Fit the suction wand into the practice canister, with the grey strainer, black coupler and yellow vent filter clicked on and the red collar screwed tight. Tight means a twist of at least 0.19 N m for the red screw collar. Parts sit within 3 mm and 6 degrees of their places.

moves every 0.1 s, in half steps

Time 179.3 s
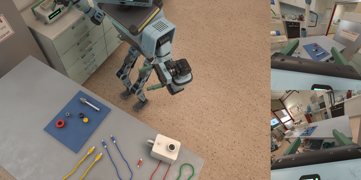C559 R372715540492508401402515509110e422773596 L511700386406506468468506595110e570771422

hold
B500501501
B501504503
B502507507
B503511511
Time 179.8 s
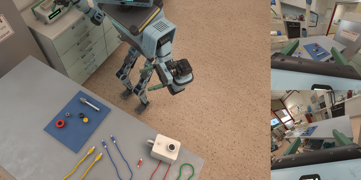C559 R372715538493507401401515508110e422773594 L513700384406506467467506594110e571771421

B504515514
B504519517
B505522520
B506525524
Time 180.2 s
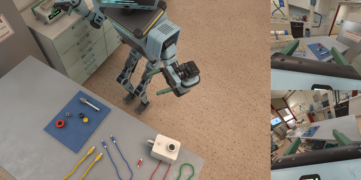C559 R376715524498507400401515503110e422773583 L524700378408506462462506592110e580771418

B507527526
B507530528
B507532530
B508535533
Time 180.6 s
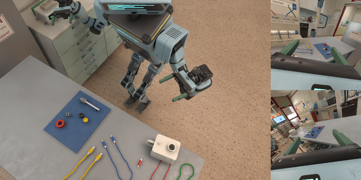C559 R382715502506507400401515495110e424773564 L541700369411506454455506589110e595771413

B508537535
B508538536
B509538536
B509539536
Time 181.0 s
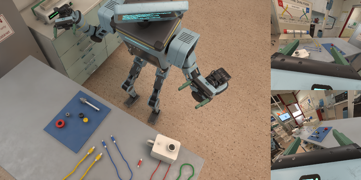C559 R393715474516508402402515485110e428773541 L566700359417506445445505584110e614771409

B509540537
B509539537
B509538536
B508538536
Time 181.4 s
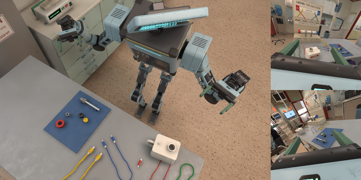C559 R408715447527508404405515474110e435773517 L592700351423506436437505577110e635771406

B508537535
B508535533
B508533531
B507531529
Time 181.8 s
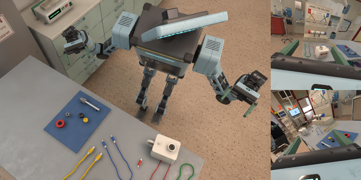C559 R424715424537508407408515465110e443773497 L617700347430506429429505570110e653771406

B506529527
B506526525
B506523522
B505520519
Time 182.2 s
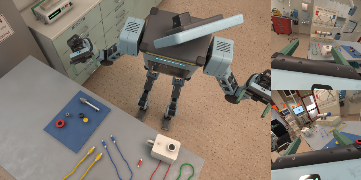C559 R437715408544508410411515458110e451773482 L636700346436506424424505565110e667771407

B504516515
B503512512
B502509509
B501505505
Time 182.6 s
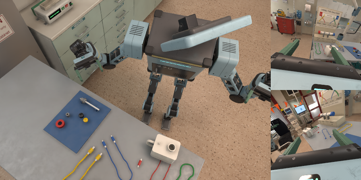C559 R444715400547508412412515454110e455773474 L645700346438506421422505562110e674771409

hold
hold
R480508500502496504460 L487508489500506498500
R460518497505490508460 L474522472502514498500
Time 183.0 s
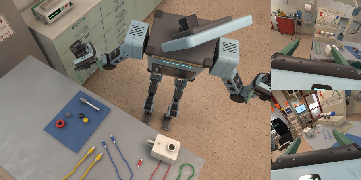C559 R443716400548509413413514453105e455772474 L644700345437506422422506563110e674771408

R436528495507484513460 L460534452502522496500
R418538493511478517460 L447542441502530496500
R408546494512474519460e433434504 L439548437503534494500
R408552498512472521465e430414524 L435552434503534494500
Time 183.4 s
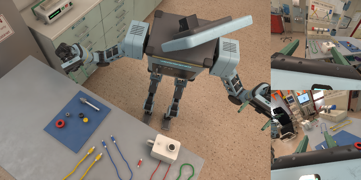C559 R427723398560521422420508441047e443762474 L634709334423510437437507578110e672772404

R416558501512474523500e433400536 L433552436503536494500
R427564504514474525500e439394531 L431552438504536494500
R447574510514474523500e452404518 L429552442504536494500e479488442
R463584513514472523500e465422507 L426554446504536494500e473488439
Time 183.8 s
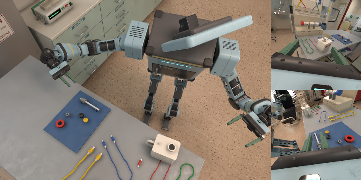C559 R412738400569538439433502426026e430741479 L619720320410515460460507592110e669769394

R481598510512476521500e478452498 L422552451503536494500e469486437
R494602505510480519500e488468499 L419550459503538494500e463484437
R506596501507488513500e496488500 L415550465504538494500e455482436
R510578495503494506500 L410548470504536494500e449482437
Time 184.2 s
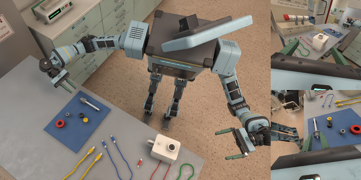C559 R410758401572551453445500416026e427733479 L601731311403519487488505599110e661766380

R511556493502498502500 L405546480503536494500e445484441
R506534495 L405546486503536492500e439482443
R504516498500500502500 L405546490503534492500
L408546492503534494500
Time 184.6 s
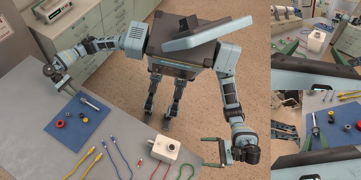C559 R412767400572552454446500416026e428736479 L581741308404524514515503599110e648762368

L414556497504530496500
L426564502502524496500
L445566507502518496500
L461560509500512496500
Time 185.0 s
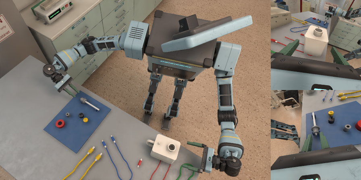C559 R412767400572553454446500416026e428736479 L564754308409526533534501594110e635759362

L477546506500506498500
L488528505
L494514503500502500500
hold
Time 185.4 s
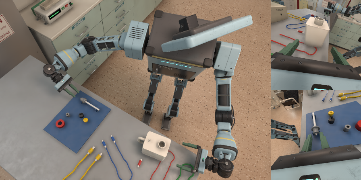C559 R412767400572553454446500416026e428736479 L561761309411527536538500593110e633760362

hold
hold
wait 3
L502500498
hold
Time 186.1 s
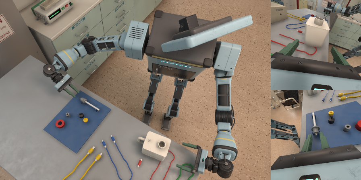C559 R412767400572553454446500416026e428736479 L561761309411527536538500593110e633760362

hold
hold
R506514495 L483502507
R515530491 L465504513
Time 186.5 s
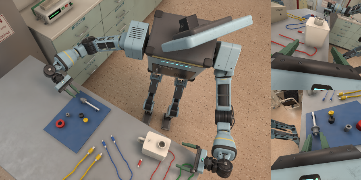C559 R413769400572553454446500416026e428736479 L559761310411527536538500593110e632760362

R517536489 L444506519e469514509
R517534491 L434506520e463514511
R513526493 L436512523e467514511
R508520495 L444516519e473512512
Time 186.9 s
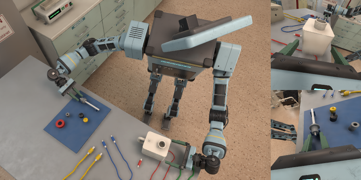C559 R416775398572553454446500416026e430740479 L547763314411527536538500593110e626763364

L454518518500498498500e477510512
L463518515e481510510
R500500500 L471516512500500500500
L479514508
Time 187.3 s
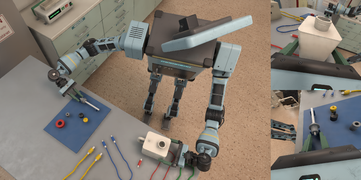C559 R416776398572553454446500416026e430740478 L538767317411528536538500593110e621765366

L490506503
hold
hold
hold
R500500500502500500474 L500500500500500500484
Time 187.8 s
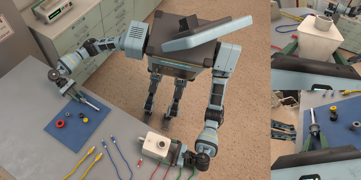C559 R416776397572553454446500416026e430740478 L537767318411527536537500593110e620765366

hold
hold
hold
hold
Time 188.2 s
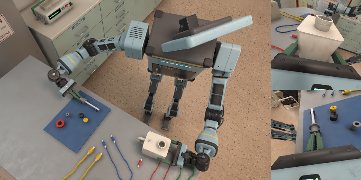C559 R416776397572553455446500416007e430740478 L537767318411527536537500593100e620765366

L500500500500500500493
R500490500 L500500500500500500504
R500470500
R496452496499496506500
R489442487498490518500
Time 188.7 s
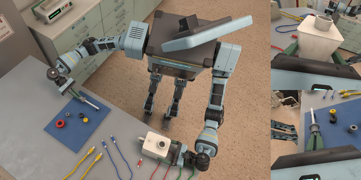C559 R416771397571554455447499415007e429738479 L537767318411527536537500593100e620765366

R482440478498484526500
R478444476497480530500
R476450474497480532500
R476452474497482532500
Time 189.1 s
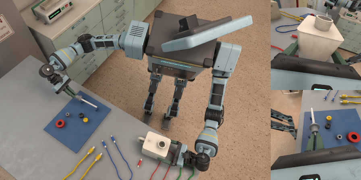C559 R411759392563568463460488409007e423725474 L537767318411527536537500593100e620765366

R476454476495482530500e484448473
R476458480496482528500e490470471
R476462480498484528500e495494465
R476462478497484530500e496508455
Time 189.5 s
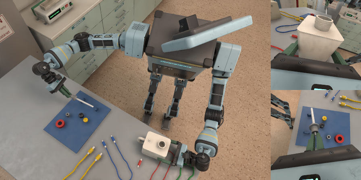C559 R406749388552580469476479405007e421718467 L537767318411527536537500593100e620765366

R478462474497482532500e498508454
R478460474497482532500e496496453
R478460474497480532500e497488460
R478464476497480532500e497484464
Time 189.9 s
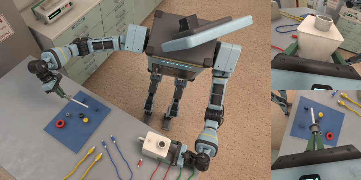C559 R401741382535590474496474404007e421718458 L537767318411527536537500593100e620765366

R480468476497482532500e498480474
R482470476497482532500e498478478
R484472477497480534500e500486480
R488476479497480534500
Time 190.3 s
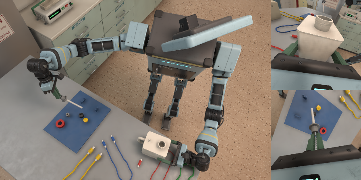C559 R398735378519595476513474404007e420715452 L537767318411527536537500593100e620765366

R490478481497480532500
R491484483497480532500
R495490484497480532500
R499496486497480532500
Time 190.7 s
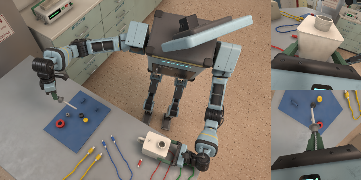C559 R395730373496597476536479409007e420714451 L537767318411527536537500593100e620765366

R501500486497482532500
R503504488497482532500
R507506489497480530500
R509508491497480530500
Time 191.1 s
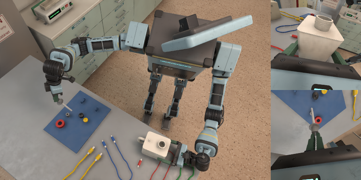C559 R396731370477593472553488416007e420713455 L537767318411527536537500593100e620765366

R511510491497482530500
R509510493498484526500
R508510495498486520500
R504506496499492514500
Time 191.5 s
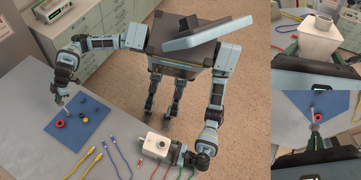C559 R398733369463587467564498423007e420712460 L537767318411527536537500593100e620765366

R504504496499494510500
hold
hold
hold
hold
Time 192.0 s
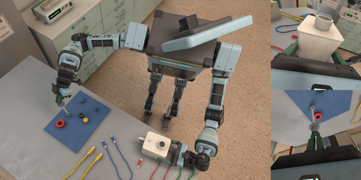C559 R399734368460585466566500425007e420712461 L537767318411527536537500593100e620765366

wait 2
R498502496
R499506494
R501508494
R500510498
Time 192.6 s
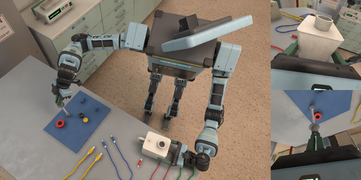C559 R399735367460585466566500425007e420713460 L537767318411527536537500593100e620765366

R500510500
R500510500
R500510500
R500510500
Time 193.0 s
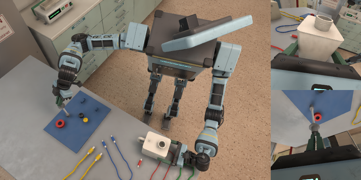C559 R399737367460585466566500425007e420713460 L537767318411527536537500593100e620765366

R500510500
R500510500
R500508500
R500506500
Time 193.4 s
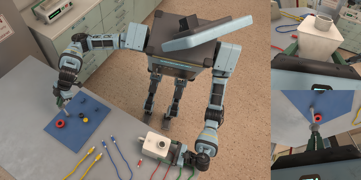C559 R399738367460585465566500425007e420713461 L537767318411527536537500593100e620765366

hold
R498506500
hold
hold
R500484500
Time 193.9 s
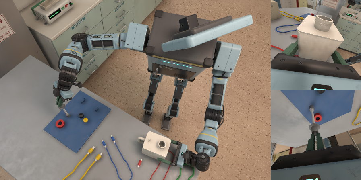C559 R399738367460585465566500425007e420713461 L538767318411527536537500593100e620765366

R502462500
R514434495
R533424487500498500500
R562436475500496500500
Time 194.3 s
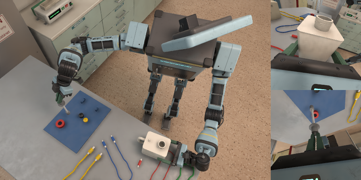C559 R404725366461585465567500426007e420714455 L537767318411527536537500593100e620765366

R587460467500496500500
R600474462500494500500e510506431
R604478461500494500500e509488437
R604478461500494500500e511472437
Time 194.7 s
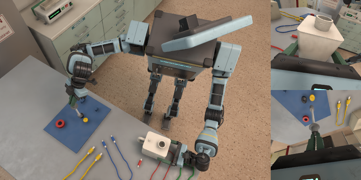C559 R425718357462585463570500428007e422714441 L537767318411527536538500593100e620765366

R604478461500494500500e513464439
R604478461500494498500e517456437
R604480461500492498500e521454438
R604478461500492498500e528448436
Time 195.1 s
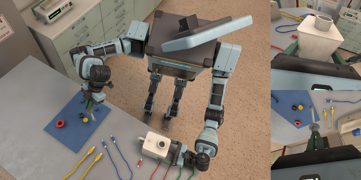C559 R447714349464585462573500432007e425705427 L537767318411527536537500593100e620765366

R604478461500494500500e531442438
R604478461500494500500e537434441
R604478459500494498500e543428443
R604476461498492498500e551426448 Le500498502
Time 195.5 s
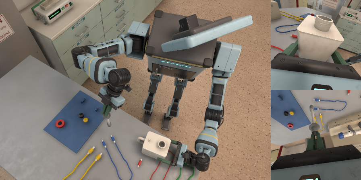C559 R470709340466585460576500435007e434691414 L537767318411528536537500593100e620765366

R606476461498492500500e558424451
R604480463500494500500e566422455
R606478461500494498500e574430454
R606480461500492498500
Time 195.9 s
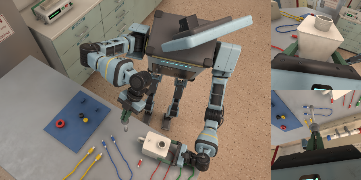C559 R489705333467585459578500438007e448675403 L537767318411527536537500593100e620765366

R604484461500492500500
R606490461498492500500
R606492461498490500500
R606496461500490500500
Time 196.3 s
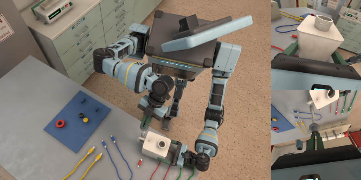C559 R515702324470585457583500444007e466671392 L537767318411527536537500593100e620765366

R602500462500492500500
R587502467498492498500
R573502472498492498500
R550500480
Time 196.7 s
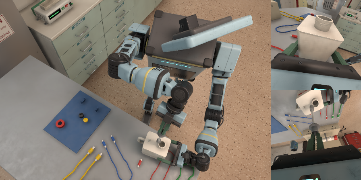C559 R533703317473585455585500448007e483671385 L537767318411527536537500593100e620765366

R533500489500498500500
R514500495500498500500
hold
hold
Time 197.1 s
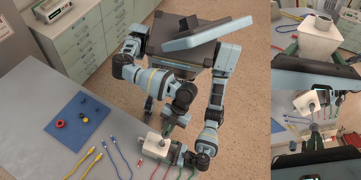C559 R536703316473585455586500449007e487671383 L537767318411527536537500593100e620765366

hold
hold
R502516498
R506536497498500502500
R504554496
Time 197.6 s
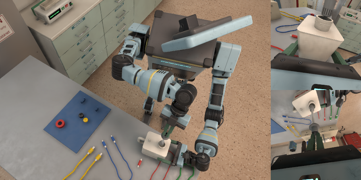C559 R536705316473585455586500449007e487673383 L537767318411527536537500593100e620765366

R502564498
R498578500
R500590500
R500588500
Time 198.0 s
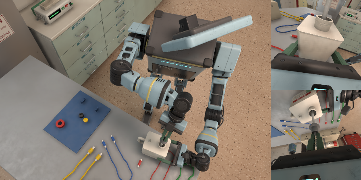C559 R536723316473584454586500449007e484681380 L537767318411527536537500593100e620765366

R502574500
R500552502
R500534502
R500516500
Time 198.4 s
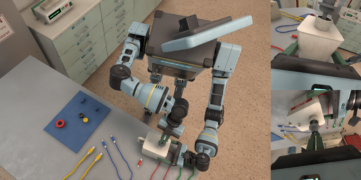C559 R536735316473584454586500449007e483687379 L537767318411527536538500593100e620765366

hold
hold
hold
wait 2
R502504500
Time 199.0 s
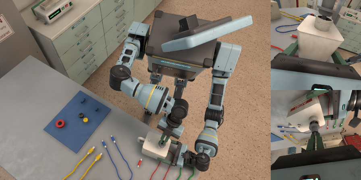C559 R536736316473585454586500449007e483687379 L537767318411527536537500593100e620765366

R502510502
R502514502
R500512500
R500512500
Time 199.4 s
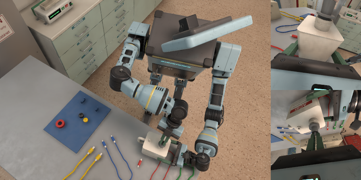C559 R537738316473585454586500449007e483688379 L537767318411527536537500593100e620765366

R500510500
R500506500
hold
hold
R500500500500502500540
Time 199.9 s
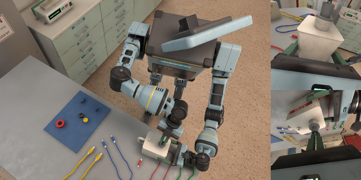C559 R537739316473584454586500449007e483689378 L537767318411527536537500593100e620765366

R500498502500502500540
R500496502500500500540
R502492504500500500540
R503482506500500500531
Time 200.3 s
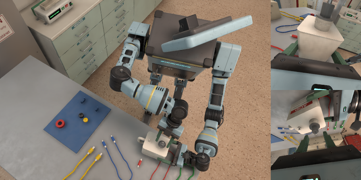C559 R537738316472584454586500448057e484688378 L537767318411527536537500593100e620765366

R501472512
R469472515504502496500
R430480518509508493500
R404490520513510489500
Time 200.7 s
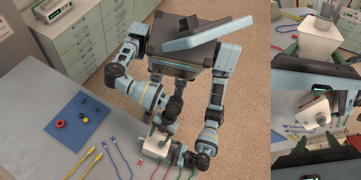C559 R527733320474587458584499446066e477686381 L538767318411527536537500593100e620765366

R396498519513510489500
R394504519513510489500
R394508521513510491500e420504545
R394510523511508491500e424510548
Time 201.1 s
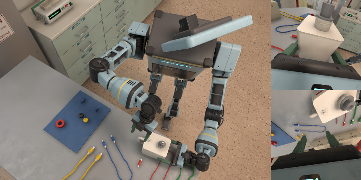C559 R505734324478592468580498440066e458687390 L537767318411527536537500593100e620765366

R394512523509508491500e425516552
R395518527509508493500e431516554
R397518527508508495500
R397522527508506495500
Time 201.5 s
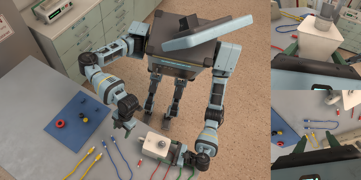C559 R482737330482595475576497435066e443690401 L537767318411527536537500593100e620764366

R397524527508506495500
R399522530506506495500
R399524530506506495500
R397522529506506495500
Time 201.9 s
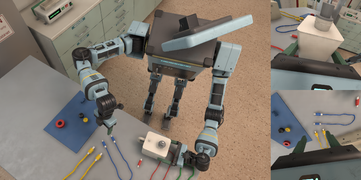C559 R460742336486597481573497432066e433695414 L537767318411527536537500593100e620764367

R397522529507506493500
R397524529507506493500
R397524529506506495500
R399522528506506495500e483506537
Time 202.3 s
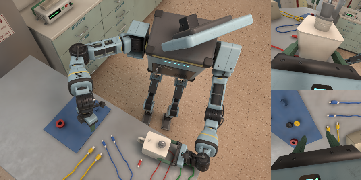C559 R438748343490599486570497429066e427699425 L537767318411527536537500593100e620764367

R399522528508506495500
R399522530508506495500
R399522530506506495500
R397524529506506495500
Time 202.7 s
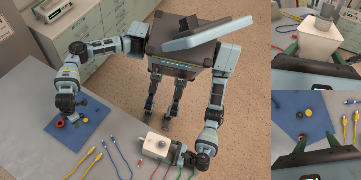C559 R416752349494600492567498426066e424701430 L537767318411527536537500593100e620765366

R399526530506506495500
R405536528506506495500
R416546523506506497500
R434554516506504497500
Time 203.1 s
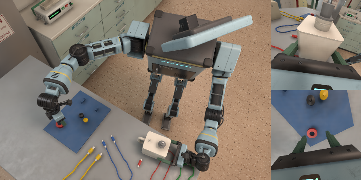C559 R396761354498600498564499423066e425704429 L537767318411527536537500593100e620765366

R455554512504504496500
R475542508
R486528505502502500500
R494514501
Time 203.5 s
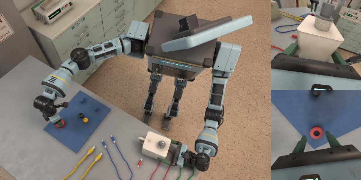C559 R391769356500600500562500422066e426708425 L537767318411527536537500593100e620765366

hold
hold
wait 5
R500500498
hold
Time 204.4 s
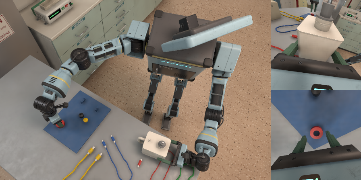C559 R391769356500600500562500422066e426708425 L537767318411527536537500593100e620765366

hold
hold
R498514498
R498528496500500502500
R498536496
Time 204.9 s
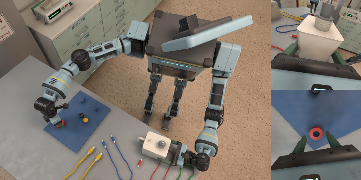C559 R391772355499600500562500422066e427710424 L537767318411527536537500593100e620765366

R500532498
R500526498
R500520500
R500512500
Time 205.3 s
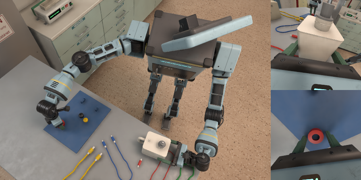C559 R391778355499600500562501422066e428712423 L537767318411527536537500593100e620765366

hold
hold
hold
R500500500500500500460
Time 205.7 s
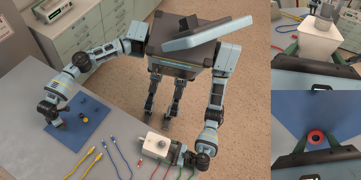C559 R391778355499600500562501422065e428712423 L537767318411527536537500593100e620765366

R500500500500500500460
R500500500500500500460
R500500500500500500490
R500488500500500500490
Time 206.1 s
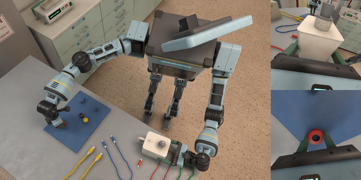C559 R391778355499600500562501422049e428712423 L537767318411527536537500593100e620765366

R500468500500500500490
R510446497500498500500e495468510
R533430493500494500500
R559432485500488500500
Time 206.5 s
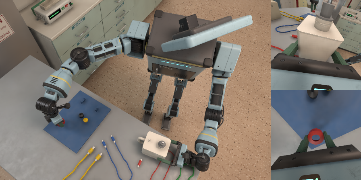C559 R395766354499600500565501424049e426707425 L537767318411527536538500593100e620765366

R584450479500482500500
R601464474500480500500
R607468473502480498500
R607468473502478498500
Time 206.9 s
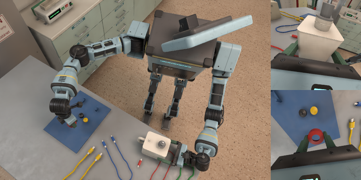C559 R417758348499600500575501434049e426703426 L537767318411527536537500593100e620765366

R605470473500478498500
R605470473500480498500
R605470473500480498500e517482467
R607468471500478500500e521478462
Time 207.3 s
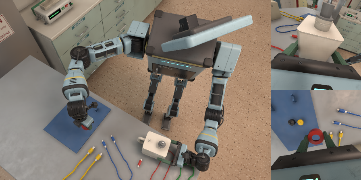C559 R439751343499600500585501447049e428701421 L537767318411527536537500593100e620765366

R605470473500478500500
R607470473500478500500
R605468473500480498500
R607468471500480498500
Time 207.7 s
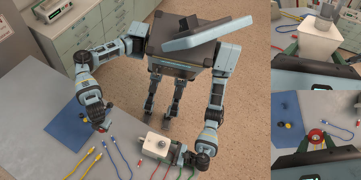C559 R459745337499600499591501459049e434697411 L537767318411527536537500593100e620765366

R607470473500478498500
R605470473500478500500e549476448
R607470473500478500500
R605472473500478500500
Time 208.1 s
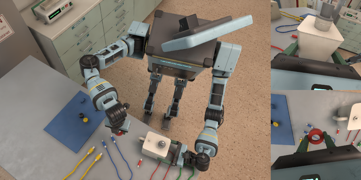C559 R485738331499600500597501476049e445693399 L537767318411527536537500593100e620765366

R607476473500476498500
R607478473500472498500
R607484473500470500500
R609488471500468500500
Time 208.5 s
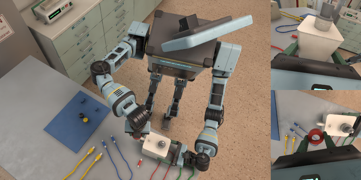C559 R508734325499600500600501497049e460690388 L537767318411527536537500593100e620765366

R611494471498466498500
R611500471498464498500
R609502471500462500500
R590514478500466500500
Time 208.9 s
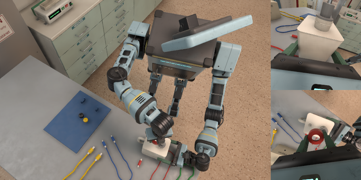C559 R531734319499600501597500524049e480690379 L537767318411527536537500593100e620765366

R563536485498476498500
R531546491498486498500
R510538497500492500500
R502522500
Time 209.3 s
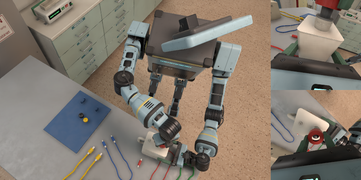C559 R538742317500600500594500533049e488695376 L537767318411527536538500593100e620765366

R500510500
hold
R498500500
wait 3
R500508500
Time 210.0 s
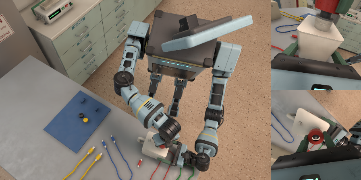C559 R538743317500600500594500533049e488695376 L537767318411527536537500593100e620765366

R500516502500500502500
R500520502
R500518500
R500516500
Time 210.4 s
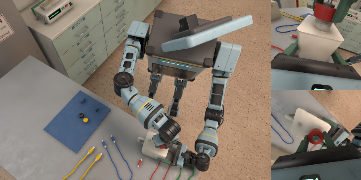C559 R538746318499600500594501533049e488697376 L537767318411527536537500593100e620765366

R500512500
R500508500
hold
hold
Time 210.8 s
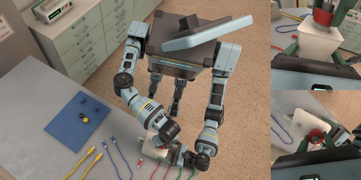C559 R538748318499600500594501533049e487698376 L537767318411527536537500593100e620765366

R498502500500520500500e500490500
R498504500500544500500
R498504500500574502500
R498504500500598502500
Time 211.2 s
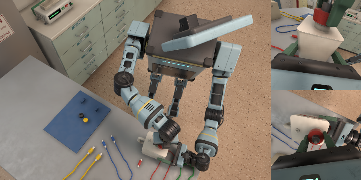C559 R538748318499600500600501494049e487696376 L537767318411527536537500593100e620765367

R498504500500610502500
R498504500502612502500
R498504500502614502500
R498504500502614502500
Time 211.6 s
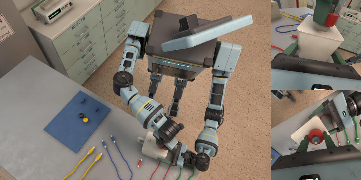C559 R538748318500600499563500423049e487696376 L537767318411527536537500593100e620765367

R498504500502614502500
R498504500502614502500
R500504500502614502500
R500504500504612502500
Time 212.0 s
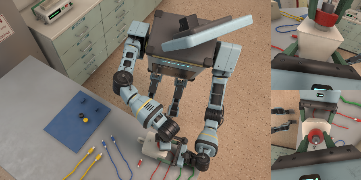C559 R538748318500600499485499401049e487695377 L537767318411527536537500593100e620764366

R500504500504612502500
R500504502502614502500
R500504502502614500500
R500504500502614500500e504488500
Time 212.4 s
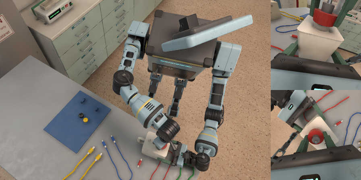C559 R537748318499600499417498444049e487694377 L537767318411527536537500593100e620765366

R500504500502614500500
R502504500502614500500
R500504500502612500500
R500504500502612500500
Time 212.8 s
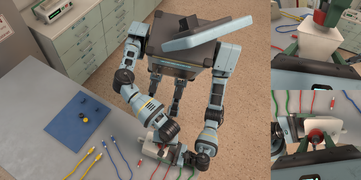C559 R538748318499600499403499524049e487692377 L537767318411527536537500593100e620765366

R500504500500614500500
R500502500500614500500
R500502498502614500500
R500502498502614500500
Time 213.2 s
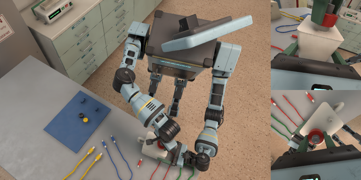C559 R538748318499600499453500588049e488690377 L537767318411527536537500593100e620765366

R500502500500612500500
R500504500500612502500
R500502498502614502500
R500502498502606500500
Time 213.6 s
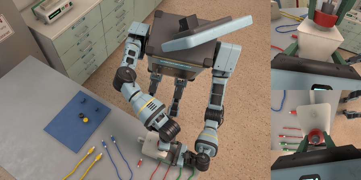C559 R538749318499600499533501594049e489688377 L537767318411527536537500593100e620765366

R500502500502566500500
R500502500500524500500
hold
hold
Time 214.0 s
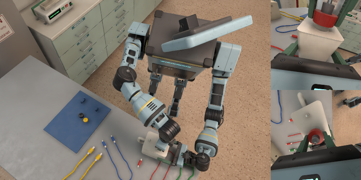C559 R538749318499600499551502586049e489687377 L537767318411527536537500593100e620765366

R500502500502486500515
R500502500502468500510
R502500500500434498500
R502498500500404498500
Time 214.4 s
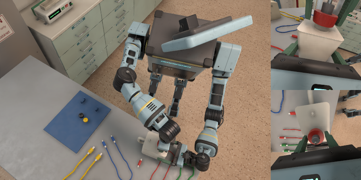C559 R538749318499600500518500598059e489689377 L537767318411527536538500593100e620765366

R500498500500390500500
R500498500500390498500
R500500500500388498500e498500502
R498500500498390498500
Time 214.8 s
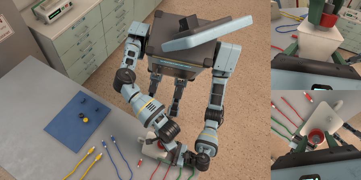C559 R538748318499600500440499580059e489690377 L537767318411527536538500593100e620765366

R500500500498388500500
R498502500500388500500
R500500500500388498500
R500500500500390498500
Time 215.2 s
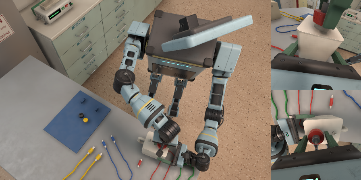C559 R538749318499600500400499510059e488692377 L537767318411527536537500593100e620765366

R500500500500388498500
R500500500500388498500
R500500500498388498500
R500500500498388498500
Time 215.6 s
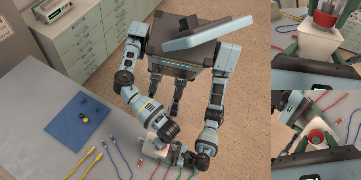C559 R538748318499600500426499433059e488694377 L537767318411527536537500593100e620765366

R500500500500388500500
R500502500500388500500
R500500500500388498500
R498500500500388498500
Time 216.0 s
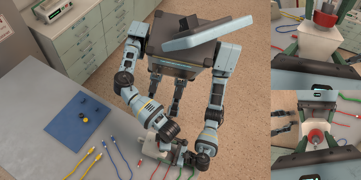C559 R538748318499600500499500400059e488695376 L537767318411527536537500593100e620765366

R500500500500388498500
R500500500500388498500
R500500500500388498500
R500500500498390498500
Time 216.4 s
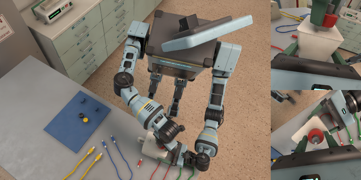C559 R538748318499600500573501432059e487697376 L537767318411527536537500593100e620765366

R500500500498388498500
R500500500500388500500e502496500
R500502500500388500500
R500500500500396498500
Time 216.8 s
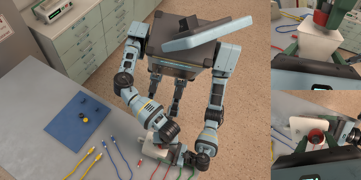C559 R538749318499600500600501498059e487697376 L537767318411527536537500593100e620765366

R500498500500434498500
hold
hold
R500500500500500502500
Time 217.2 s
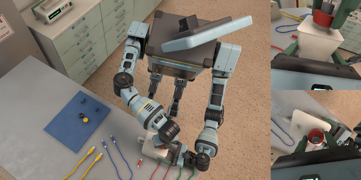C559 R538748318499600500596501526059e487697376 L537767318411527536537500593100e620765366

hold
R500500500500504500460
R500500500500520500460
R500500500500542500460
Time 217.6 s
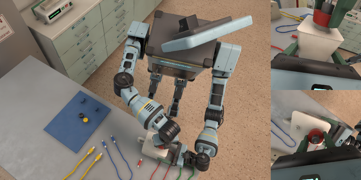C559 R538748318499600500599501517049e487697376 L537767318411527536537500593100e620765366

R500502500500574500490
R500502500500602502490
R500502500500614502490
R500502500500618502500
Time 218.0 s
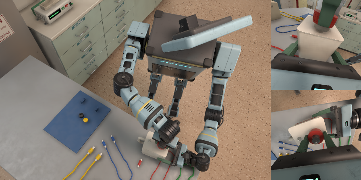C559 R538749318499600500584500445049e487697376 L537767318411527536538500593100e620765366

R500502500500618502500
R500502500502616502500
R500502500502618502500
R500502500502618502500
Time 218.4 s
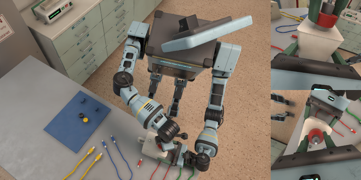C559 R538749318500600499512499401049e487696376 L537767318411527536538500593100e620765366

R500502500502618502500e506488501
R500502500502616502500
R500502500504618502500
R500502500502618502500
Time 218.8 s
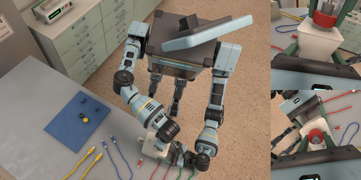C559 R538749318499600499432498427049e487694377 L537767318411527536537499593100e620764366

R500502500502618502500
R500502500502618500500
R500502500502618500500
R500502498502618500500
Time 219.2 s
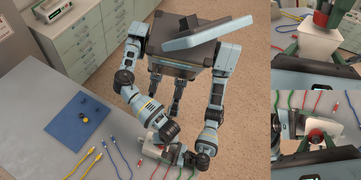C559 R538749318498600500400498505049e488693377 L537767318411527536537500593100e620764366

R500502498500620500500
R500502498500618500500
R500502498500618502500e504486502
R500502498500618502500
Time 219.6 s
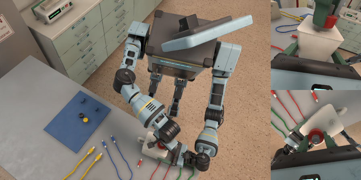C559 R538749318499600500440499580049e488691377 L537767318411527536537500593100e620765366

R500502498500618502500
R500500498500618502500
R500500500502618502500
R500500500502610502500
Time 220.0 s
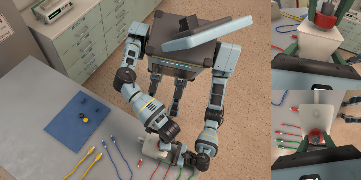C559 R538749318499600500522501598049e489689377 L537767318411527536537500593100e620765366

R500500500500570502500
R500500500500526500500
hold
hold
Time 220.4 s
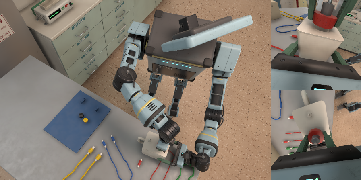C559 R538749318499600499542501591049e489688377 L537767318411527536537500593100e620765366

R500500500502486500514
R500500500502468500510
R500500500500440500500
R500500500500414498500
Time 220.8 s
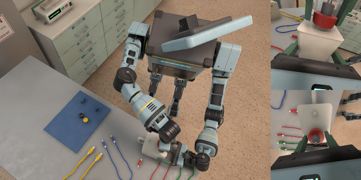C559 R538749317499600500510500599059e489689377 L537767318411527536537500593100e620765366

R500500500500400498500
R500502500500400498500
R500500502498400500500
R498500500498400500500
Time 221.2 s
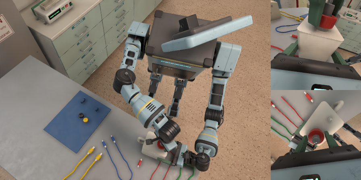C559 R538749318499600500440499580059e488691377 L537767318411527536537500593100e620765366

R500500500500400498500
R500500500500400498500
R500500500500400498500
R498500500500400500500e500502500
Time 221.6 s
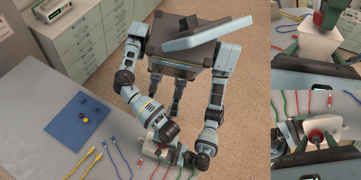C559 R538749318499600500404499527059e488693377 L537767318411527536537500593100e620765366

R500502500500400500500
R500500500500406498500
R500500500500440498500
hold
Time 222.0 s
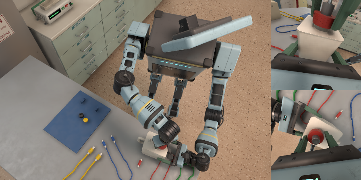C559 R538749318499600500406499465059e488694376 L537767318411527536538500593100e620765366

R500500500500496500500
hold
hold
R502500500500520500460
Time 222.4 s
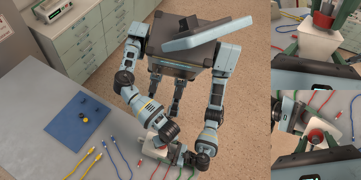C559 R538749318499600500406499466058e488694376 L537767318411527536537500593100e620765366

R502500500500544500460
R500500500500566502460
R500500500500584502490
R500500500500592502490
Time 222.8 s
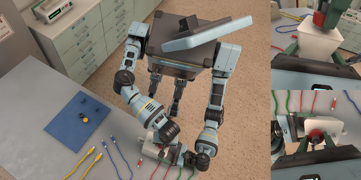C559 R538749318499600500402499518049e488693377 L537767318411527536538500593100e620765366

R500500500500594502490
R500500500500594502500
R500500500500592502500e504484502
R500500500502582502500
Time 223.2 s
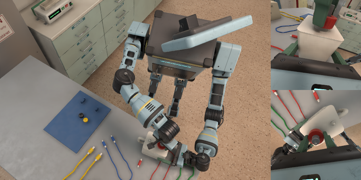C559 R538749317500600499434500576049e488691377 L537767318411527536538500593100e620765366

R500500500502570502500
R500502500502558502500
R500502500502548502500
R500502500502536502500
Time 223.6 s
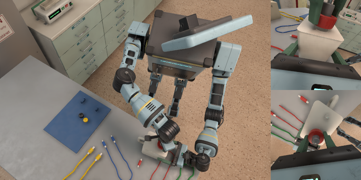C559 R538749317500600499468501595049e488690377 L538767318411527537538500592100e620764366

R500502500502528502500
R500500500502516502500
hold
R500500500502504500500
R500500500500500500500 L500500500500500500500
hold
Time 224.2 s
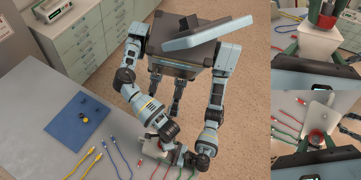C559 R538749318499600499476501597049e488690377 L538767318411527538539500592100e620764366

hold
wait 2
R500498500500500500514
R500496500500500500512
R500494500
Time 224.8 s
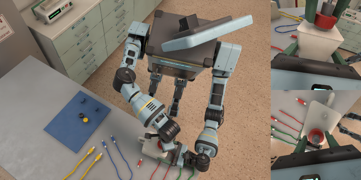C559 R538749318499600499476501597061e488689377 L538767318411527537539500592100e620764366

R500490500
R500480500
R498466502
R490442505498496502500
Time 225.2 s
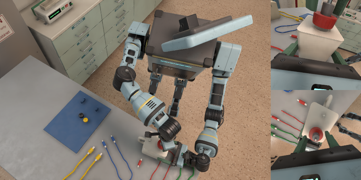C559 R538744318499600499476501597061e488687378 L538767318411527537539500592100e620764366

R475428510496488504500
R450448520489478507500
R427478530485472511500
R417492535485468511500
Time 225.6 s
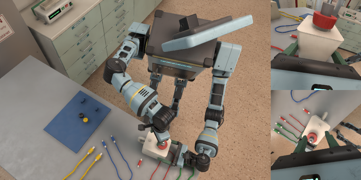C559 R525734323493599490460507591061e477680383 L538767318411527537539500592100e620764366

R415494537485466511500
R413498537485466513500
R410502539485468513500
R404508542485468513500e406498570
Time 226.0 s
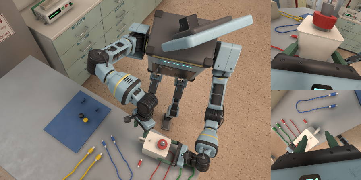C559 R506734331489597476437512577061e457677394 L538767318411527537539500592100e620764366

R402514544485468511500e409504577
R400518544485470511500e410514585
R400522544485472511500e416524589
R402526544487474511500
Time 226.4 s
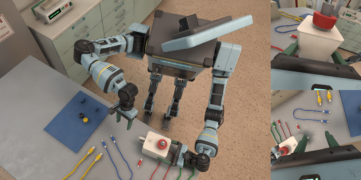C559 R488737339488593465423514562061e438680412 L538767318411527537539500592100e620764366

R402526544487474509500
R404528544489474509500
R402526546489474511500
R402528546487474511500e458546619
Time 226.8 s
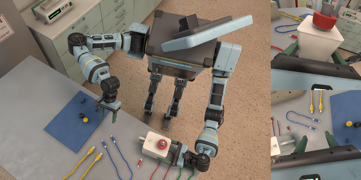C559 R464743350490588453410512542061e424690435 L538767318411527537539500592100e620764366

R404528544487474509500e468548622
R404526544487474509500e480552621
R404526546487474509500
R404528546487474509500
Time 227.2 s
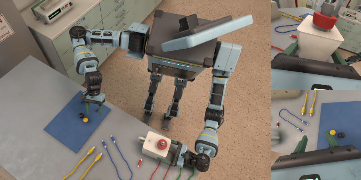C559 R444749360495582443403509522061e420701461 L538767318411527537539500592100e620764366

R406528544487474511500
R412536543487474511500
R418548539489476509500
R437554531489480507500e516526548
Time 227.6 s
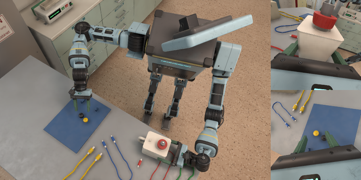C559 R425758368500577436400503503061e423709480 L538767318411527537539500592100e620764366

R456554520491484507500
R473544512494488505500
R485530507498492504500
R494514503
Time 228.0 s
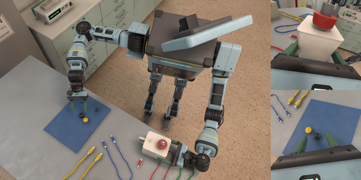C559 R420766371503574433400500495061e424711484 L538767318411527537539500592100e620764366

hold
hold
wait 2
R503516492500500500487
R505532486500500502500
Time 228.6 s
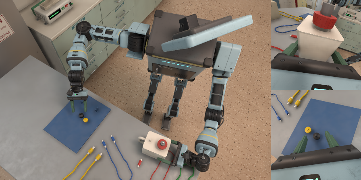C559 R420768370503574433400500495059e424711483 L538767318411527537539500592100e620764366

R503538486
R501536490
R499530492
R501522494
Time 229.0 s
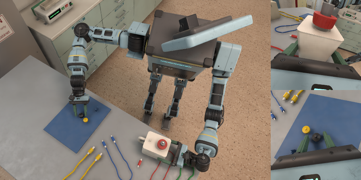C559 R421775368503574433400499495048e422710478 L538767318411527537539500592100e620764366

R500512496
hold
hold
hold
R500500500500500500460
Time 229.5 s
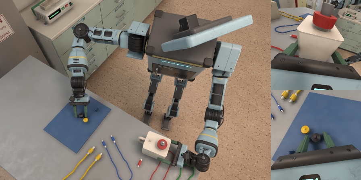C559 R421777367503574433400499495048e422710477 L538767318411527537539500592100e620764366

R500500500500500500460
R500500500500500500460
R500500500500500500468
hold
hold
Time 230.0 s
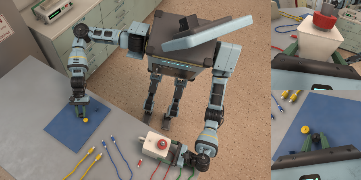C559 R421777367503574433400499495029e422710477 L538767318411527537539500592100e620764366

R500488500
R500468500
R510446497
R527430490
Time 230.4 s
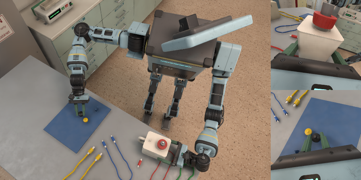C559 R422769367502574433400499495029e422710479 L538767318411527537539500592100e620764366

R550430478500498500500
R575446464500496500500
R592460458500494500500
R598464456
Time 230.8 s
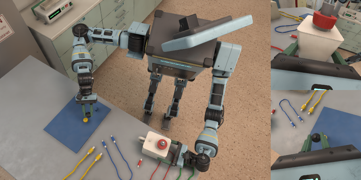C559 R439757360504574433400499492029e421707473 L538767318411527537539500592100e620764366

R598462456500496500500
R596462456500494498500
R598462456500494498500e497468417
R598464458500496500500e503464414
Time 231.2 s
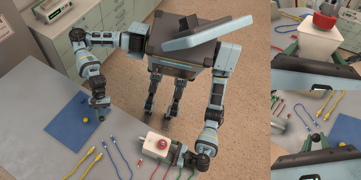C559 R460749350507574433401499489029e420702457 L538767318411527537539500592100e620764366

R596462458498496500500e510464410
R596464458500494500500e518462407
R598462456500494500500
R598462456500496500500
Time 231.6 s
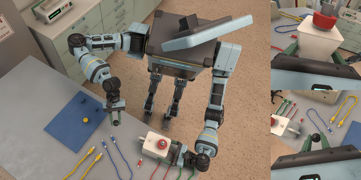C559 R481741341509574434401499486029e423694437 L538767318411527537539500592100e620764366

R596464458500496498500
R598464456498494498500e546460412
R598466458500494500500e554462412
R600468456500494500500e559466415
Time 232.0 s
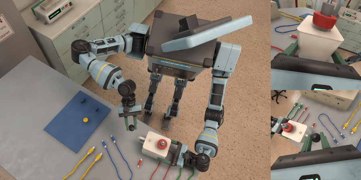C559 R502734332512574434402500482029e433686418 L538767318411527537539500592100e620764366

R600472456500494500500
R598478456498494500500
R600484456500494498500e575484426
R600490456500494498500e580486431
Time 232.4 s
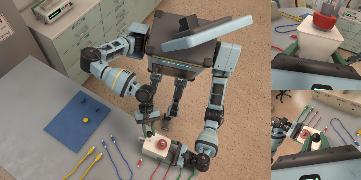C559 R523730322515574435402500478029e447681401 L538767318411527537539500592100e620764366

R592498462498494500500e571496442
R575510468498494500500e560506453
R550516478e541508469
R527522488500498500500
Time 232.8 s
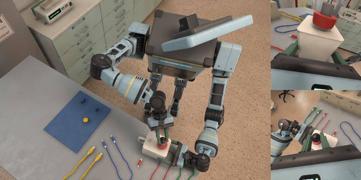C559 R537731316517574435403500475029e460681390 L538767318411527537539500592100e620764366

R510518497500498500500
R502508498
hold
hold
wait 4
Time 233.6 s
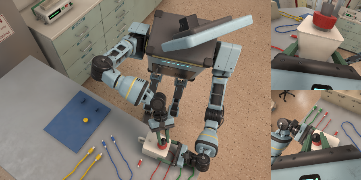C559 R538734316517574435403500474029e461683389 L538767318411527537539500592100e620764366

R500500502
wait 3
R500502500
R502504500
R504508500502500500500
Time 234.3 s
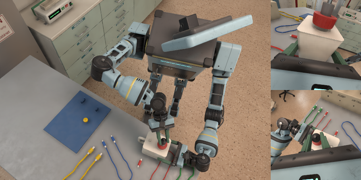C559 R538734316517574435403500474029e461683389 L538767318411527537539500592100e620764366

R502510500
R500510500
R500510500
R500510500
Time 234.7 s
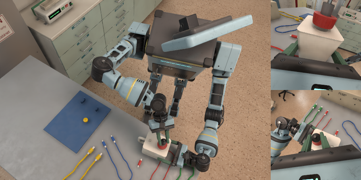C559 R539737316517575436403500474029e462684388 L538767318411527537539500592100e620764366

R500510500
R500508500
R500508500
R500510500
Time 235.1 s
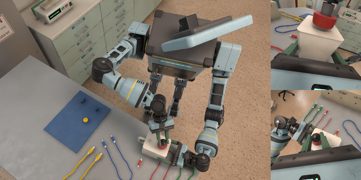C559 R539738316517574436403500474029e462685388 L538767318411527537539500592100e620764366

R500508500
R500508502
hold
R500506500
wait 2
R500500500
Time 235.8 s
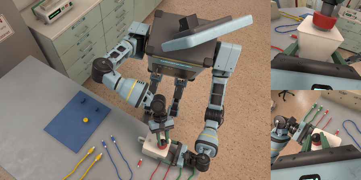C559 R539739316517574435403500474029e462686388 L538767318411527537539500592100e620764366

R500494500
hold
R500494500500500500500
hold
hold
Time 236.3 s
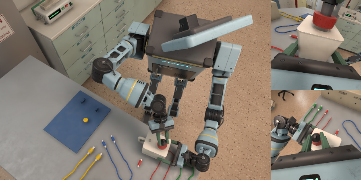C559 R539738316517575436403499474029e462685388 L538767318411527537539500592100e620764366

R500494502500500500517
hold
R500494504
R500492504
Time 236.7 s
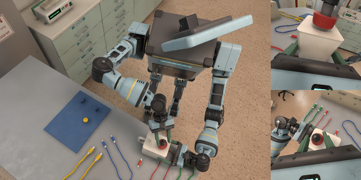C559 R539737316517575435403499474046e462685388 L538767318411527537539500592100e620764366

R497482508
R493472513e495476512
R474458522500508500500
R449454530500516500500
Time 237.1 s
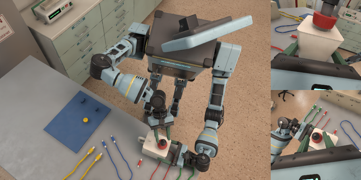C559 R536731319515574435403499476046e460680391 L538767318411527537539500592100e620765366

R419468531500524500500
R397494527500532500500
R387508527500536500500e444498549
R389512529500534500500e448502550
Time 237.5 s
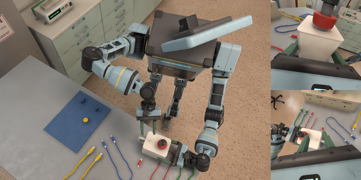C559 R519728325504574433400500494046e448678401 L538767318411527537539500592100e620764366

R393516533500530502500e447510552
R394526537502530502500e449516552
R396530541502528500500e451520556
R398532542500526500500e451526560
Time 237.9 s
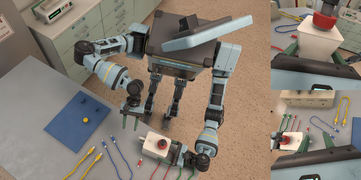C559 R493732333487574434402500519046e437682413 L538767318411527537539500592100e620764366

R400536544500526500500e455526562
R402536544500526500500e459530563
R402536544500524502500e460532567
R400536544500524502500e464534569
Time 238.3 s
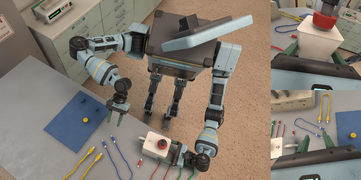C559 R472740343475574437407500537046e427688427 L538767318411527537539500592100e620764366

R402538546502524500500e470532570
R402538546502524500500e474530572
R404536546500524500500
R404538546500524500500
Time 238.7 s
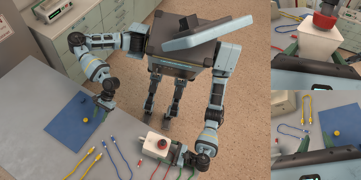C559 R451748352465574443415500553046e422695443 L538767318411527537539500592100e620764366

R410548543500524502500
R421556537500522502500
R439558529500518500500
R456556520500514500500
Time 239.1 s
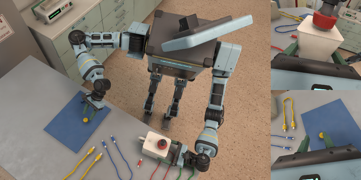C559 R434759360456574449425500566046e420702454 L538767318411527537539500592100e620764366

R473542512500508500500
R483528509500504500500
R494514503500502500500
hold
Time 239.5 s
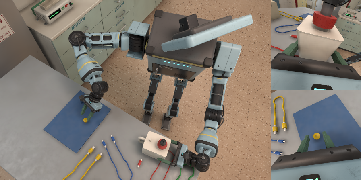C559 R430766362454574451427500569046e420704455 L538767318411527537539500592100e620764366

hold
hold
hold
R498514496500500502500e501494486
R495530492
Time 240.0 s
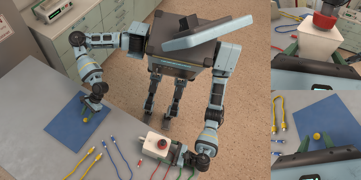C559 R429768361453574451427500569046e420704454 L538767318411527537539500592100e620764366

R493536491500500502500
R493536493
R495528494
R496520496
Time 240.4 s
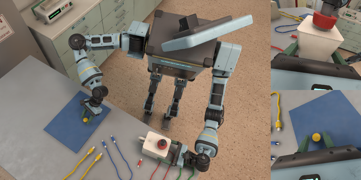C559 R428775360453574451427499569046e420705450 L538767318411527537539500592100e620764366

R498510498
hold
hold
hold
R500500500500500500460
R500500500500500500460
R500500500500500500460
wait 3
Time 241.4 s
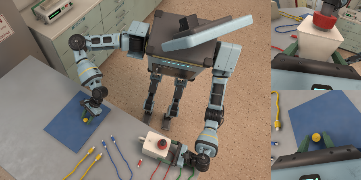C559 R428776360453574451427499569039e420705450 L538767318411527537539500592100e620764366

R500500500500500500461
hold
hold
hold
R500490500
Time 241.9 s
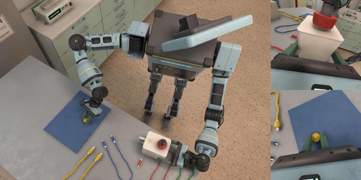C559 R428776360453574451427499569026e420705450 L538767318411527537539500592100e620764366

R500472500
R506450497500498500500
R521432492500494500500
R546430482500486500500
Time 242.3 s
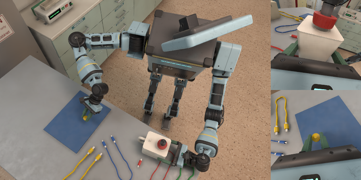C559 R431764358455573449425500566026e420703452 L538767318411527537539500592100e620764366

R573444470500478500500e505476468
R590458461500474500500e508470449
R598462458500470500500e511472445
R596464460500470500500e513474445
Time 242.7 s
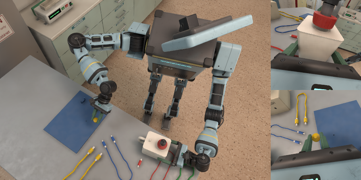C559 R450755351465573442414499550026e421698443 L538767318411527537539500592100e620764366

R598464460500470498500e515474443
R598464460500470498500e521472442
R596464460500470500500e523470442
R598464460500470500500e525470442
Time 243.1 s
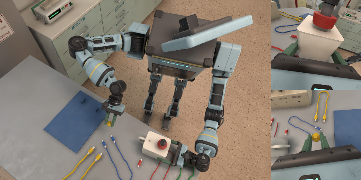C559 R471747342479574436405499530026e425692430 L538767318411527537539500592100e620764366

R598466460500470498500e531472440
R598468460500470498500e535472441
R602472462500468498500e539474441
R604478461500468500500
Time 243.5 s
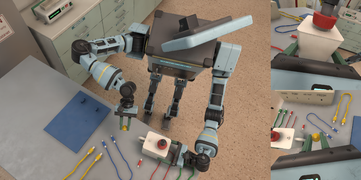C559 R492741334494574433400499508026e433686417 L538767318411527537539500592100e620764366

R604486461500468500500
R602490460500468498500e543492443
R600498462500468498500e545496446
R589504467498470498500e544500452
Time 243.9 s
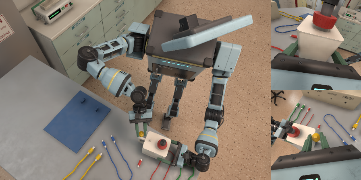C559 R514739326510574434401500485026e443684404 L538767318411527537539500592100e620764366

R572518476498476500500e533510461
R548522484500482500500e524512472
R525522490
R510520497500496498500
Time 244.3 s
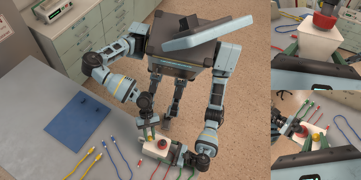C559 R523744322517574435403500474026e449686398 L538767318411527537539500592100e620764366

hold
hold
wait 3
R500502500500500502500
R500504500
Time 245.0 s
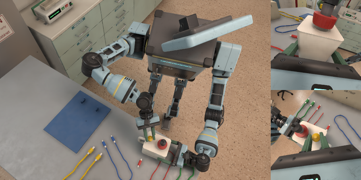C559 R523744323518574435404500473026e449687397 L538767318411527537539500592100e620764366

R500508500500500502500
R500510502
R500510502
R500510500
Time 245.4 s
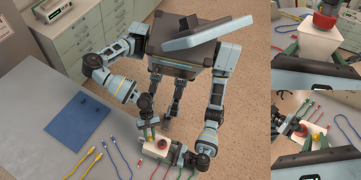C559 R523746323517574435404499473026e449688397 L538767318411527537539500592100e620764366

R500510500
R500508500
R500508500
R500508500
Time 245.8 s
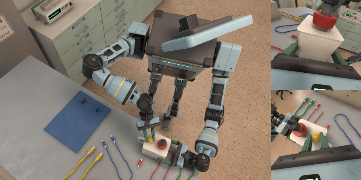C559 R523748323517574435404499473026e449689397 L538767318411527537539500592100e620764366

R500508500
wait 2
R498500500
R498496500
hold
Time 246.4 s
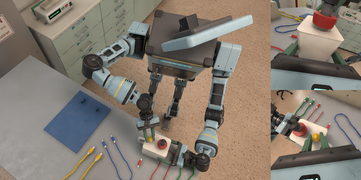C559 R523748323517574435404499473026e449689397 L538767318411527537539500592100e620764366

R500496500
R500496500
hold
R500496500500500500520 L502500500500500500514
hold
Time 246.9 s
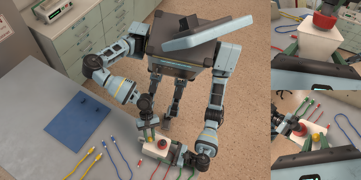C559 R523748323517574435404499473027e449689397 L538767318411526537539499592100e620764366

R498496502 L504500498
R498496504 L504500498
R500494504 L506498497
R499486508e500486504 L514498495
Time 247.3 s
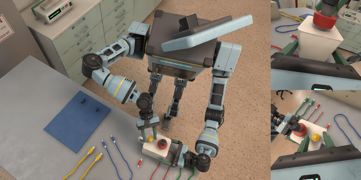C559 R523747323517574435404499473046e448688397 L539767317411527537539499592110e621764366

R497474516e497476512 L525494490
R494454526 L537490485
R491438535 L548484480
R491424537 L552472478
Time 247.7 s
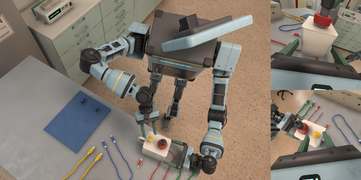C559 R522739327517574435404499474046e446682402 L545765315411527537539499592110e625762364

R491420537e485458537 L552458478
R493430532e489460533 L544454482
R494446524e494470526 L533460487
R495460516 L521470490
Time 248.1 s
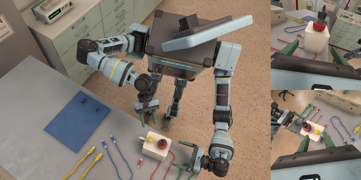C559 R520724335517574435404499474046e443674409 L555757311411527537539499592110e629759361

R497476510 L515482493
R500488504 L506488497
hold
hold
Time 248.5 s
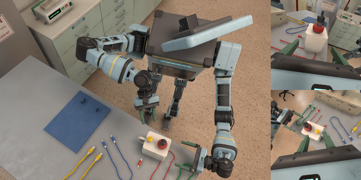C559 R520719336517574435404499474046e443673410 L557753309411527537539499592110e630757360

R500500500
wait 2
L500502500
L498502500
hold
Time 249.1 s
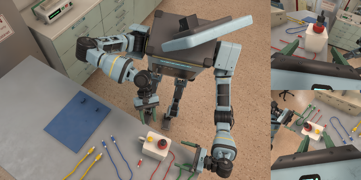C559 R520719336517574435404499474046e443673410 L557754309411527538539499592110e630757360

hold
hold
hold
hold
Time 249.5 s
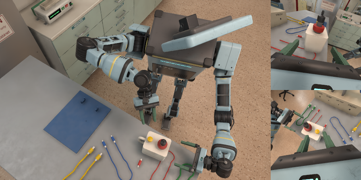C559 R520719336517574435404499474046e443673410 L557754309411527537539499592110e630757360

hold
hold
hold
hold
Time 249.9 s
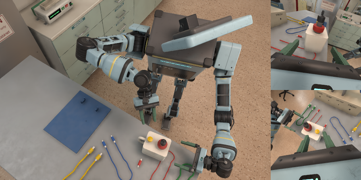C559 R520719336517574435404499474046e443673410 L557754309411527537539499592110e630757360

done
